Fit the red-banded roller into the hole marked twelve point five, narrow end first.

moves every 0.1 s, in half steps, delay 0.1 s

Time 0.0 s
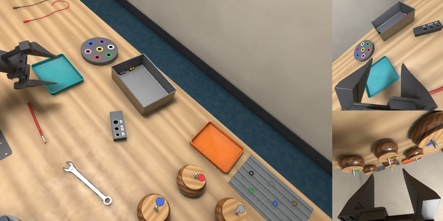C555 R545639251558559556437490577075 L446639371572558538500554416075

hold
L504500500501504502500
L512500501505510504495
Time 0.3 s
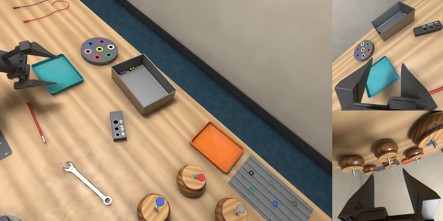C555 R545639251558559556437490577075 L446639371572558537500554416075

L521500500512522510500
L532504501516536514496
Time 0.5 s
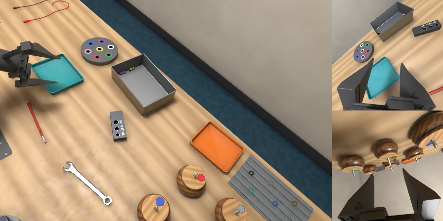C555 R545639251558559556437490577075 L448639371573559535493557418070

L541506501521546518500
L547506503524552519497
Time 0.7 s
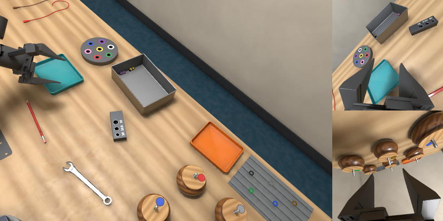C555 R545639251558559556437490577075 L450640371574560530483560422066

L548506502525554521500
L547506503525554521496
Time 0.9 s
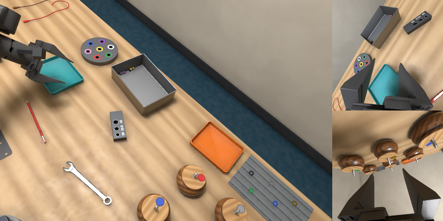C555 R545639251558559556437490577075 L456640371574564520462565434063

L547506503526554523500
L548508502523554522496
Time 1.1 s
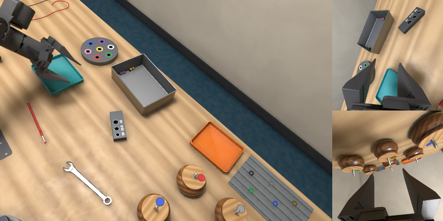C555 R545639251558559556437490577075 L460641371572568513447566447059

L547508500523554522500
L546508496524554524496
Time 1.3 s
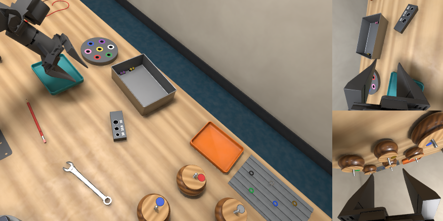C555 R545639251558559556437490577075 L465641372569572506435566462055

L544508497526554523500
L543508500523554522496
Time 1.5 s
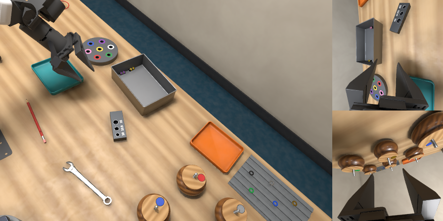C555 R545639251558559556437490577075 L469642371564577500425563480051

L545508503523554522500
L546506505526554523496
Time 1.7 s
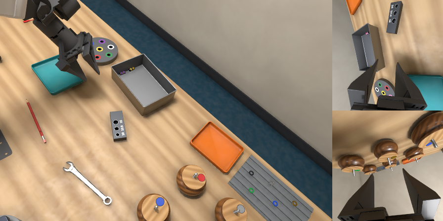C555 R545639251558559556437490577075 L473643372559581495419559498047

L545508503526554523500
L544508502524556524497
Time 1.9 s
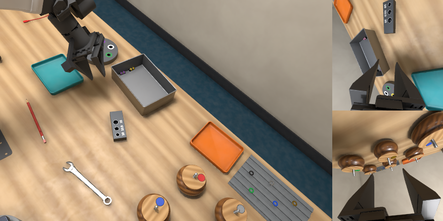C555 R545639251558559556437490577075 L478643372552585493416552517043

L544510502523556522500
L544508506525554521496
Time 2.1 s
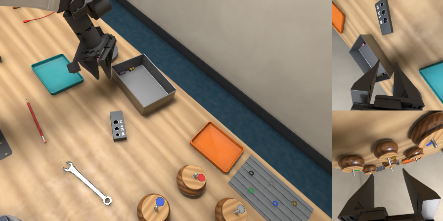C555 R545639251558559556437490577075 L481644373546588491417546531040

L543508504525552521500
L542506503523550522500
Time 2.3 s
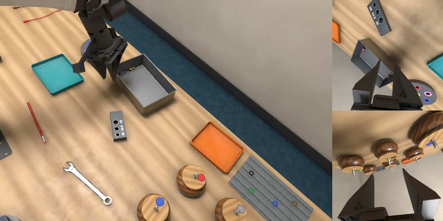C555 R545639251558559556437490577075 L486645373537593492422535552036

L535506502519544519500
L526502502514532513500
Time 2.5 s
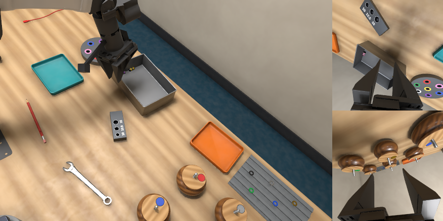C555 R545639251558559556437490577075 L489645374531595493427529563036

L516502501508520507500
L507500501
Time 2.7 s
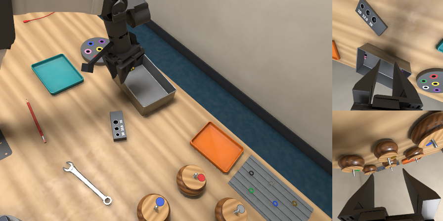C555 R545639251558559556437490577075 L491645374527596494433523570036

hold
hold
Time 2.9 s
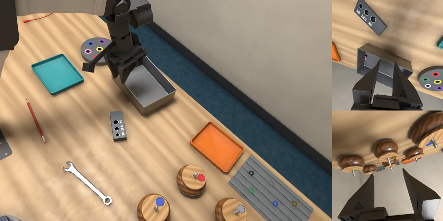C555 R545639251558559556437490577075 L492645374526596494434522572036

L500502500
L511504499502504504500
L525504500505508504500
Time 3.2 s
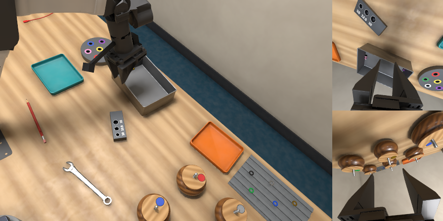C555 R545639251558559556437490577075 L492645374526596494434522572036

L546508498508514507500
L561512495510520511500
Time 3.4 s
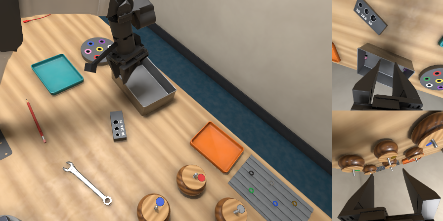C555 R545639251558559556437490577075 L494645374525597494436521574036

L566522492510520515500
L560534493507520517500
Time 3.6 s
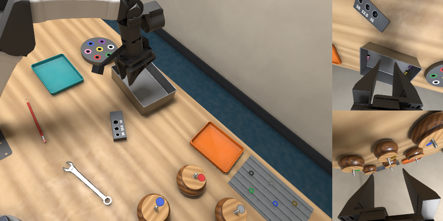C555 R545639251558559556437490577075 L501647373521598497441515579036

L539552493501514520500
L516562492497508520500
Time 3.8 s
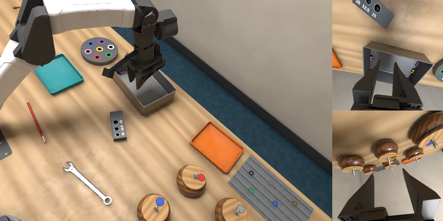C555 R545639251558559556437490577075 L506649373517599498444511582036

L501562493494504519500
L494554494495502516500
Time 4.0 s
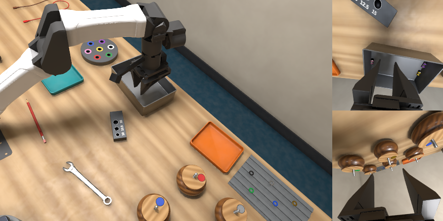C555 R545639251558559556437490577075 L508655372511599497446509583036

L491542496497500511500
L492528497497500508500
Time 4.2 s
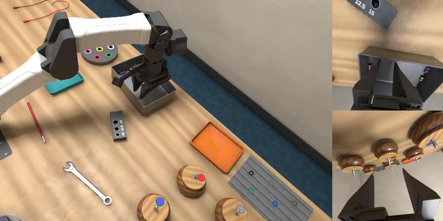C555 R545639251558559556437490577075 L508660372506600495446508584036

L495516498
hold
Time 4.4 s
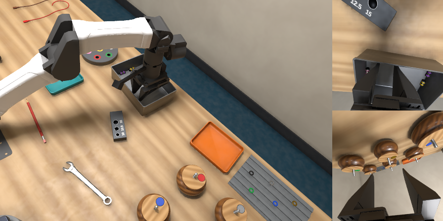C555 R545639251558559556437490577075 L507663371503600494446507584036

hold
L493508499499500503500
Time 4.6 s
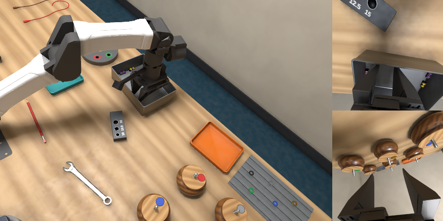C555 R545639251558559556437490577075 L507663371503600494446507584036

L488512499498500505500
L490516498499502507500
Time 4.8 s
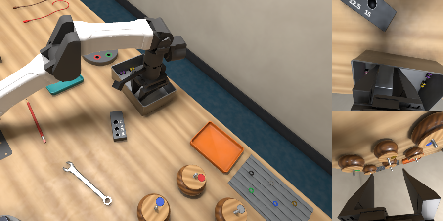C555 R545639251558559556437490577075 L506664371502600493445507583036

L495518498498502505500
L496520500
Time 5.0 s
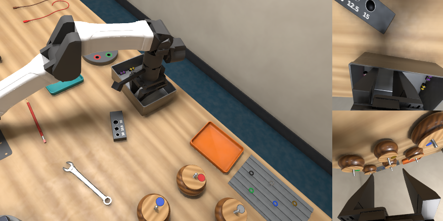C555 R545639251558559556437490577075 L505665371500600493446506584036

L497516499499500503500
hold
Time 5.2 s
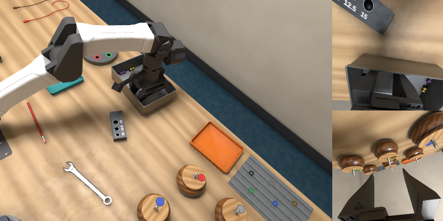C555 R545639251558559556437490577075 L505667371499600492446506584036

L500508500499500503481
hold
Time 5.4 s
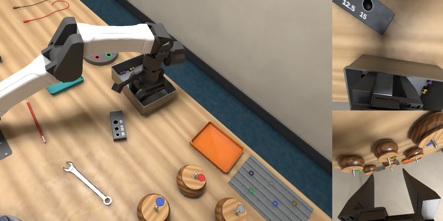C555 R545639251558559556437490577075 L505668371498600492445506584036

hold
hold
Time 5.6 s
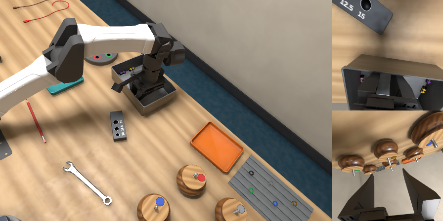C555 R545639251558559556437490577075 L504668371497600492445505584021

hold
L504506498499500498494
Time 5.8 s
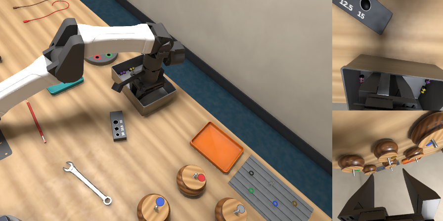C555 R545639251558559556437490577075 L504668371497600492445505584021

hold
hold
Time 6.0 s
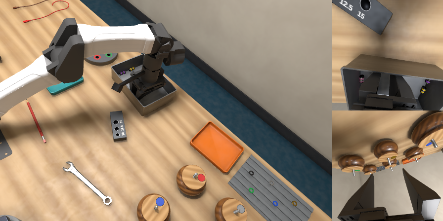C555 R545639251558559556437490577075 L505668371497600493446505584021

L504502498499500498500
L505492502502500495500
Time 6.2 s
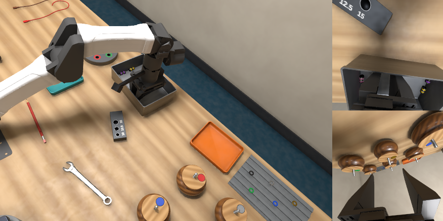C555 R545639251558559556437490577075 L505667371497600493446505584021

L509472504503500489500
L514448506507500483500
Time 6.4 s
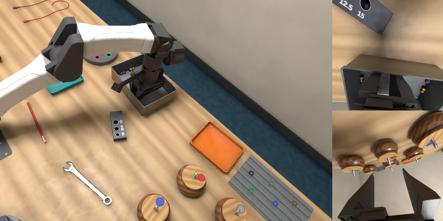C555 R545639251558559556437490577075 L505666372500600494446505584021

L515424508512500476500
L513410507517500468500
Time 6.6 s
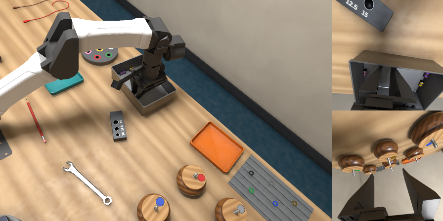C555 R545639251558559556437490577075 L506659372507600497446506584021

L499412494521500466500
L482428474523500467500
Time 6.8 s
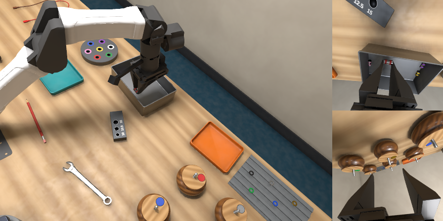C555 R545639251558559556437490577075 L507653373515599502446506584021

L461460444524500472500
L444492423523500474500
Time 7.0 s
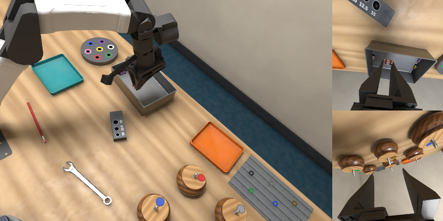C555 R545639251558559556437490577075 L504646368527596511447505585021

L432524409522498477500
L425546404523498479500
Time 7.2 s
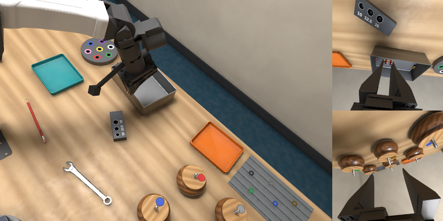C555 R545639251558559556437490577075 L498647360534592518447503585021

L422556403521498480500
L421556406521498480500
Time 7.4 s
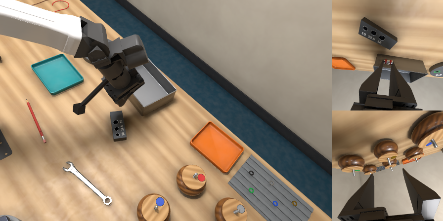C555 R545639251558559556437490577075 L493651353538589523447501585021

L427550414519498481500
L438546424518498483500
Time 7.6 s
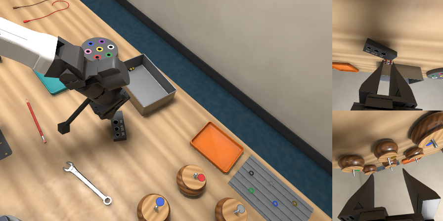C555 R545639251558559556437490577075 L486656344544585529447499585021

L458542445513500486500
L472540465509500491500
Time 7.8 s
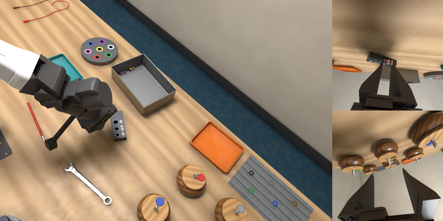C555 R545639251558559556437490577075 L480661336548581534446497584021

L486530482
L494518494
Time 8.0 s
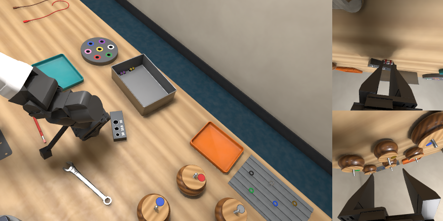C555 R545639251558559556437490577075 L478664334550579535446496584021

hold
hold
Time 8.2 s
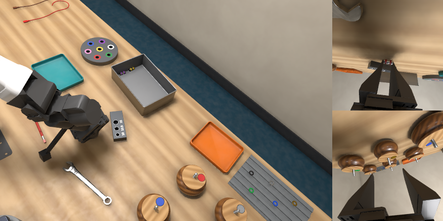C555 R545639251558559556437490577075 L478665334550579535446496584021

hold
L503504501
L503506501
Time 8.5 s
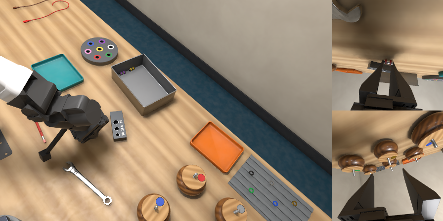C555 R545639251558559556437490577075 L478665334550579535446496584021

L501506502
L501506502502498499514
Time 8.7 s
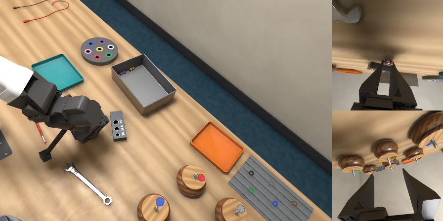C555 R545639251558559556437490577075 L478666334550579535446496584021

hold
L503502501
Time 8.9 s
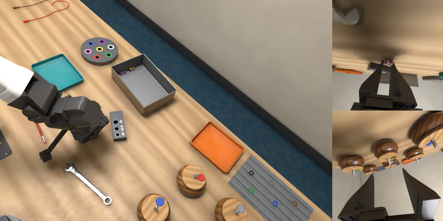C555 R545639251558559556437490577075 L478667334550579536446496584021

hold
hold
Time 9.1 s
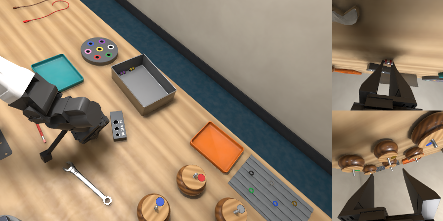C555 R545639251558559556437490577075 L478667334550579536446496584021

hold
L504498495
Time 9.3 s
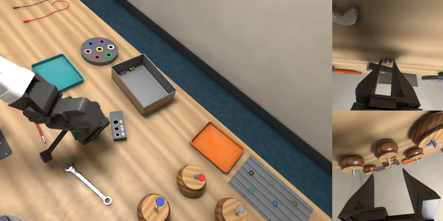C555 R545639251558559556437490577075 L477667334549579537446494584035

L504490495496504497500
L504482495496508497500
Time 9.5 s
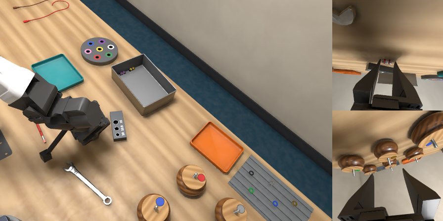C555 R545639251558559556437490577075 L477667334549579537446494584035

L502472495498516496500
L500468496498526496500
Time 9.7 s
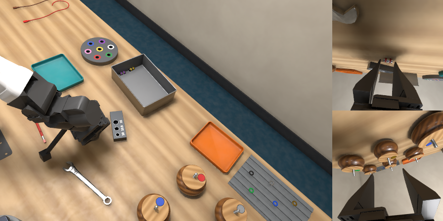C555 R545639251558559556437490577075 L478665334551579535448496585035

L501474497498540496500
L500484500498552496497
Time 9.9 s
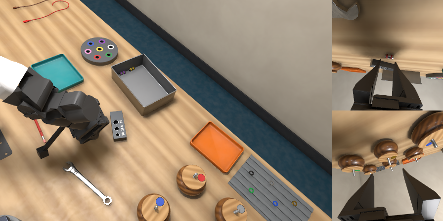C555 R545639251558559556437490577075 L478662333555578529456497590035

L501492502499558494500
L499496503501562493500
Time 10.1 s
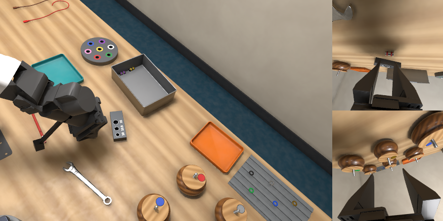C555 R545639251558559556437490577075 L478660334560578519473498596032

L499496503501562493500
L499498503499564494500
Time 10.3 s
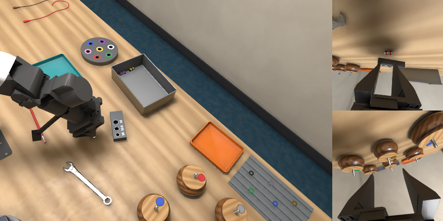C555 R545639251558559556437490577075 L478660334565576507492498600032

L501498502498564492500
L501498502498564492496
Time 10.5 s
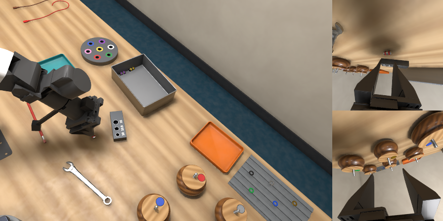C555 R545639251558559556437490577075 L478660334566575496507498600032

L501498502500562491500
L499498503501562493500
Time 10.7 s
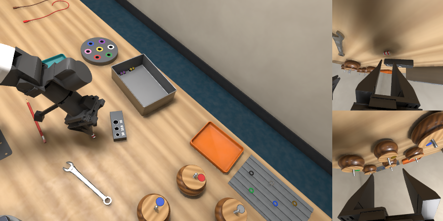C555 R545639251558559556437490577075 L478660334565573479533498595028

L499498503499562494500
L499500503499562494500
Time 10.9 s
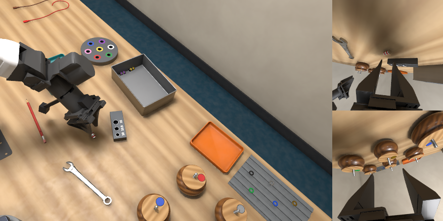C555 R545639251558559556437490577075 L478660335561571467551497586028

L496504502499560494500
L496508500499554494497
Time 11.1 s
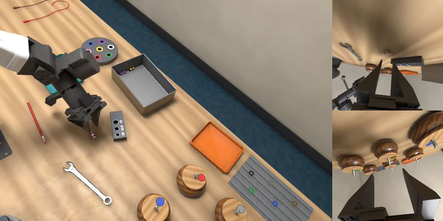C555 R545639251558559556437490577075 L478660335555570455567496574028

L496510500500542496497
L497510499499528498497
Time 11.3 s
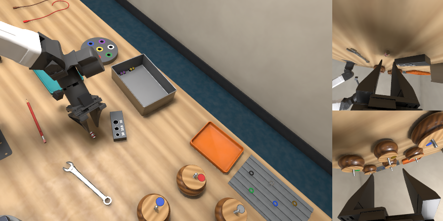C555 R545639251558559556437490577075 L478660335549569448576495565028

L498506501499514498500
hold
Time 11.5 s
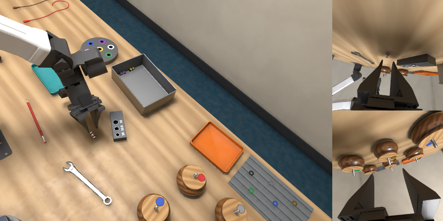C555 R545639251558559556437490577075 L477662335544569442583494556025

L500500500
hold
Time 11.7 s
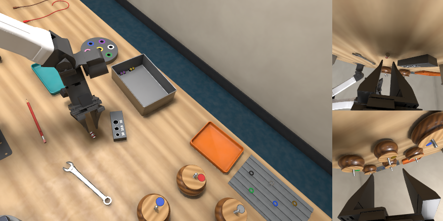C555 R545639251558559556437490577075 L477662335544569442583494555025

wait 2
L499508498
L498516496499500503500
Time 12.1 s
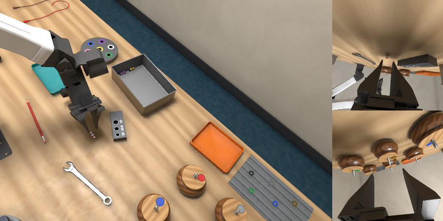C555 R545639251558559556437490577075 L477662335544569442583494555025

L498520496499498503500
L496520497
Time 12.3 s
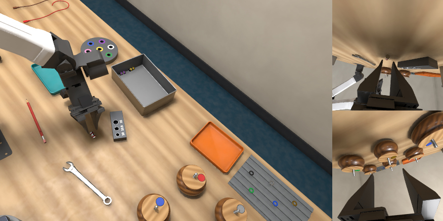C555 R545639251558559556437490577075 L477663335543569441583495555025

L497516499
L500514500
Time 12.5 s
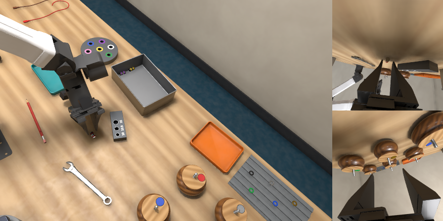C555 R545639251558559556437490577075 L477665334543569442583495556025

hold
L500506500
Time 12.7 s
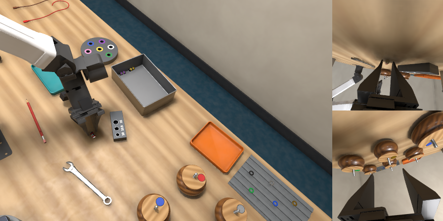C555 R545639251558559556437490577075 L477666334543569442583495556025

hold
L500504500500500500484
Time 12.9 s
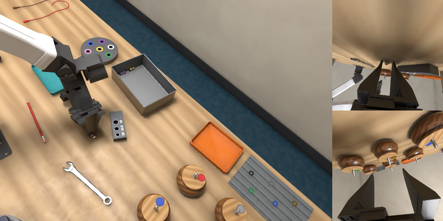C555 R545639251558559556437490577075 L477666334543569442583495556025

hold
hold
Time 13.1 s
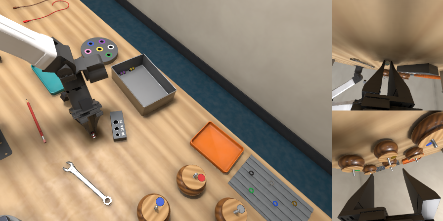C555 R545639251558559556437490577075 L477667335544568442583494555011

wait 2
L497504499499500503497
hold
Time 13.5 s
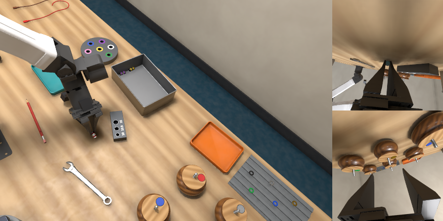C555 R545639251558559556437490577075 L477667335544568442583494555010

hold
hold
L496494502505502502500
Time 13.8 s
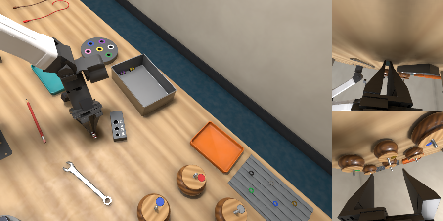C555 R545639251558559556437490577075 L477667334544568441583495555010

L496486502513506502500
L501474502522512504500
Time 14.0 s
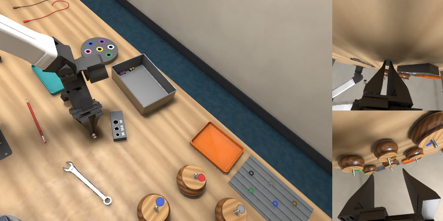C555 R545639251558559556437490577075 L477666334543569442584494555010

L507468501531518504500
L515472503541524505500
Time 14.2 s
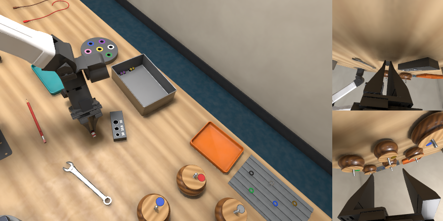C555 R545639251558559556437490577075 L478663335538576447587490549010

L521480505548528506500
L525484505553530506500
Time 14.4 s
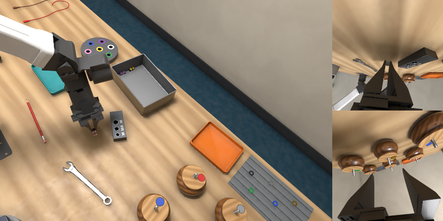C555 R545639251558559556437490577075 L479661335533584456591485539010

L527486504554530508500
L529488503554530508500
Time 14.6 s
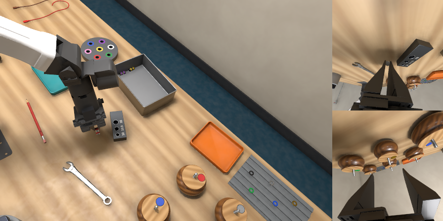C555 R545639251558559556437490577075 L481660335528589465594482530010

L529490503554530508500
L528488506553530506500
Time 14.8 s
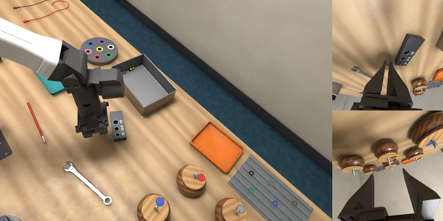C555 R545639251558559556437490577075 L484659336523595479596481518010

L526486507553528506500
L526486507556530507500
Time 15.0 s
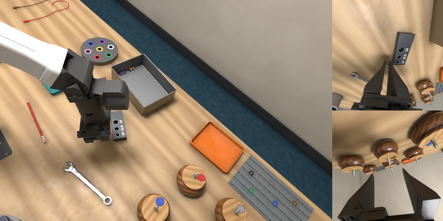C555 R545639251558559556437490577075 L487657336519598497598481502010

L528488506554530508500
L529490507554530508500
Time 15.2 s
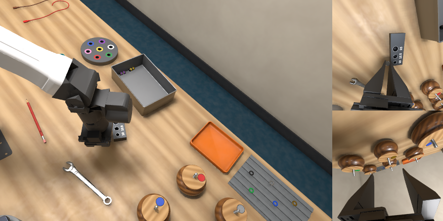C555 R545639251558559556437490577075 L489656337517598509598483493010

L529492507553530506500
L524496508551528507500
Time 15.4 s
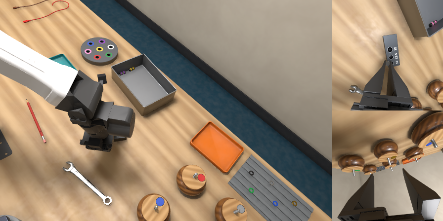C555 R545639251558559556437490577075 L492656338517595527597489478010

L519502506546526505500
L514506504536518504500
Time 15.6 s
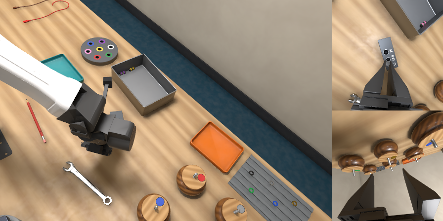C555 R545639251558559556437490577075 L494656338517590540595496469010

L508508503524512503500
hold
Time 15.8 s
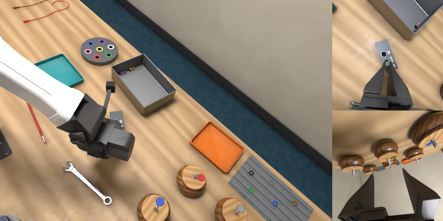C555 R545639251558559556437490577075 L494656338518586547594499465010

L500504500505504502500
L500502500502502499500
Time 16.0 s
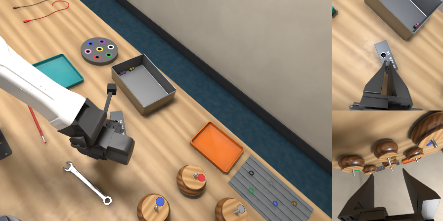C555 R545639251558559556437490577075 L494657338518586548593500464010

hold
hold
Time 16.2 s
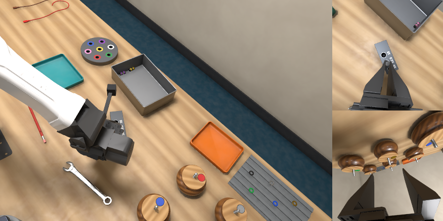C555 R545639251558559556437490577075 L494657338519586548593500464010

L504504503503502501500
L506510506504502500500
L506514506
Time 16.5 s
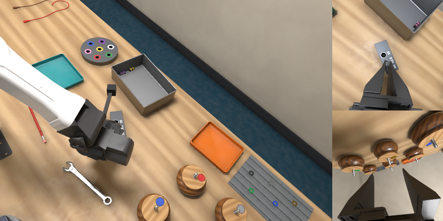C555 R545639251558559556437490577075 L495658339519585549593501463010

L505512504
L503510505504502500500
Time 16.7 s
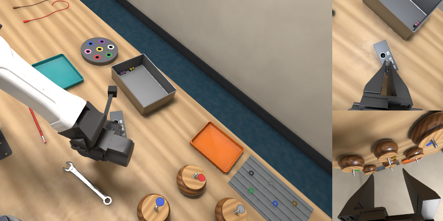C555 R545639251558559556437490577075 L495659339519585549593501463010

L503506505506500499500
L502506504508500498500
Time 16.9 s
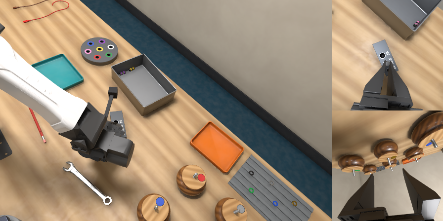C555 R545639251558559556437490577075 L495660339519584550593501462010

L501506502507500496500
L500506500505500497500
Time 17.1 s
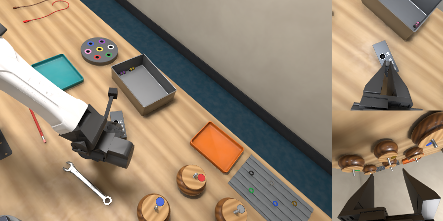C555 R545639251558559556437490577075 L495660340519583552593502463010

hold
hold
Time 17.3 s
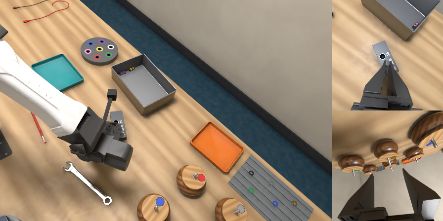C555 R545639251558559556437490577075 L495660340520582554593502462010

L502508499
L502510499
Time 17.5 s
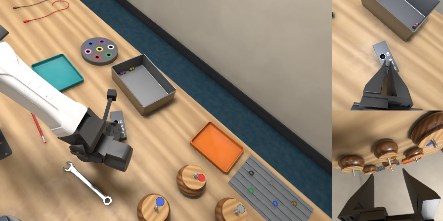C555 R545639251558559556437490577075 L495660340520581554593502462011

L501514497496498497500
L500518496
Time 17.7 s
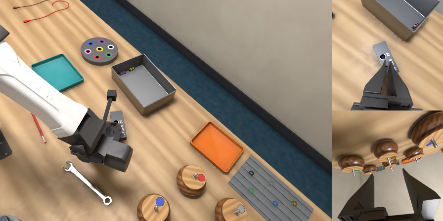C555 R545639251558559556437490577075 L495660340521581555593502463011

L499520494
L499518494
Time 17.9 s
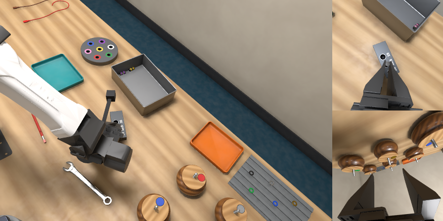C555 R545639251558559556437490577075 L495662340521581555593501463010

hold
hold
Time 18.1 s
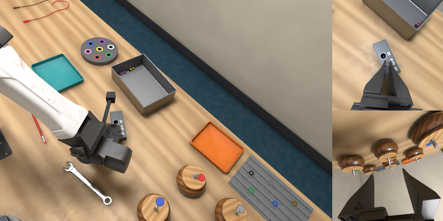C555 R545639251558559556437490577075 L495663339521581554593501463010

L500504496497500499500
hold
L501504497497498499517
hold
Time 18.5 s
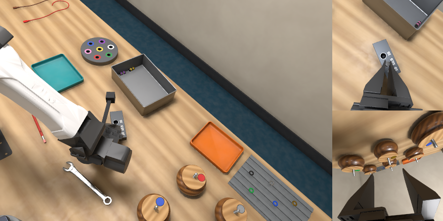C555 R545639251558559556437490577075 L495663339521581554593500463013

hold
hold
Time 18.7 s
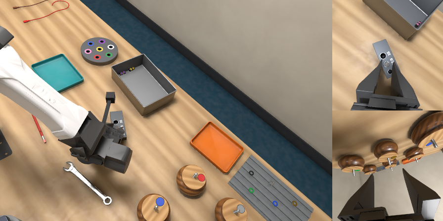C555 R545639251558559556437490577075 L495663339521581554593500464027

L499502498
L498498496
L497490495
L497476490
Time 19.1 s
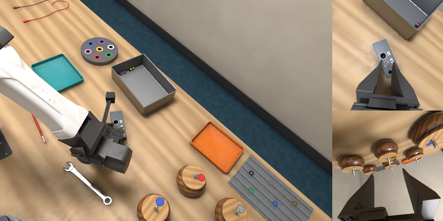C555 R545639251558559556437490577075 L495663339521581554593500464027

L496460484
L491444475
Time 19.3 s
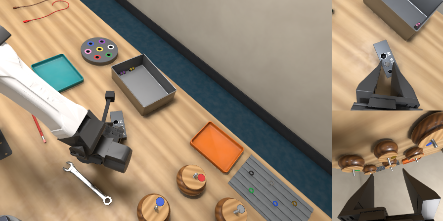C555 R545639251558559556437490577075 L495661339521581554593500464027

L488434468
L486430465
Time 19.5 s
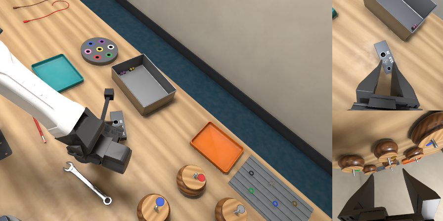C555 R545639251558559556437490577075 L494654336521581554593500464027

L486434465
L488446473
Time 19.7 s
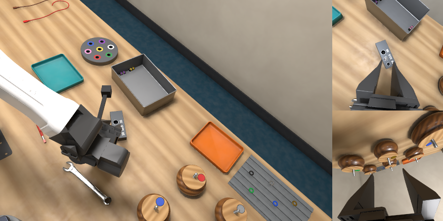C555 R545639251558559556437490577075 L493647333521582554593500464027

L491462482
L494480489
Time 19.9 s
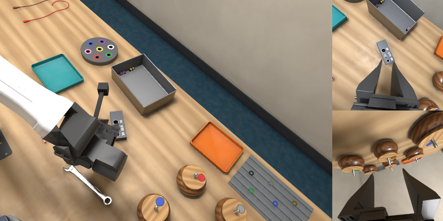C555 R545639251558559556437490577075 L492644331521582554593500464027

hold
hold
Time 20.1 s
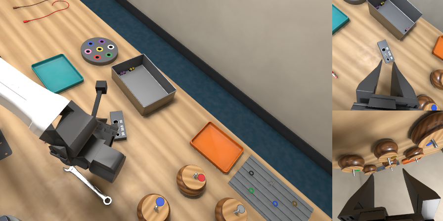C555 R545639251558559556437490577075 L491641330521582554593500464027

L499498498
hold
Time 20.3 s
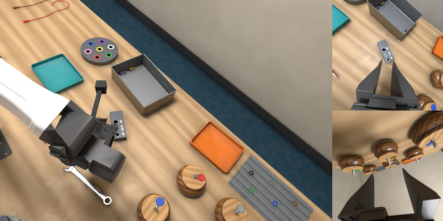C555 R545639251558559556437490577075 L491641330521582554593500464027

hold
hold
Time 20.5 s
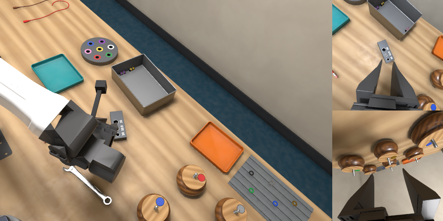C555 R545639251558559556437490577075 L491641330521582554593500464027

hold
hold
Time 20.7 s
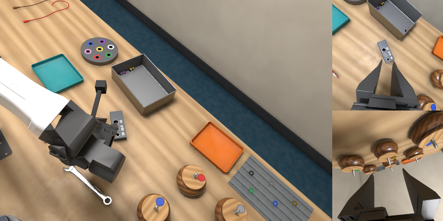C555 R545639251558559556437490577075 L491641330521582554593500464027

hold
hold
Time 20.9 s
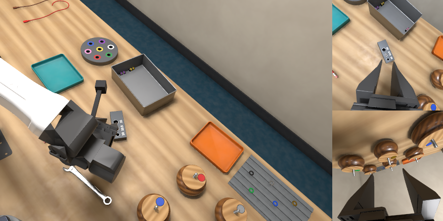C555 R545639251558559556437490577075 L491641330521582554593500464027

done
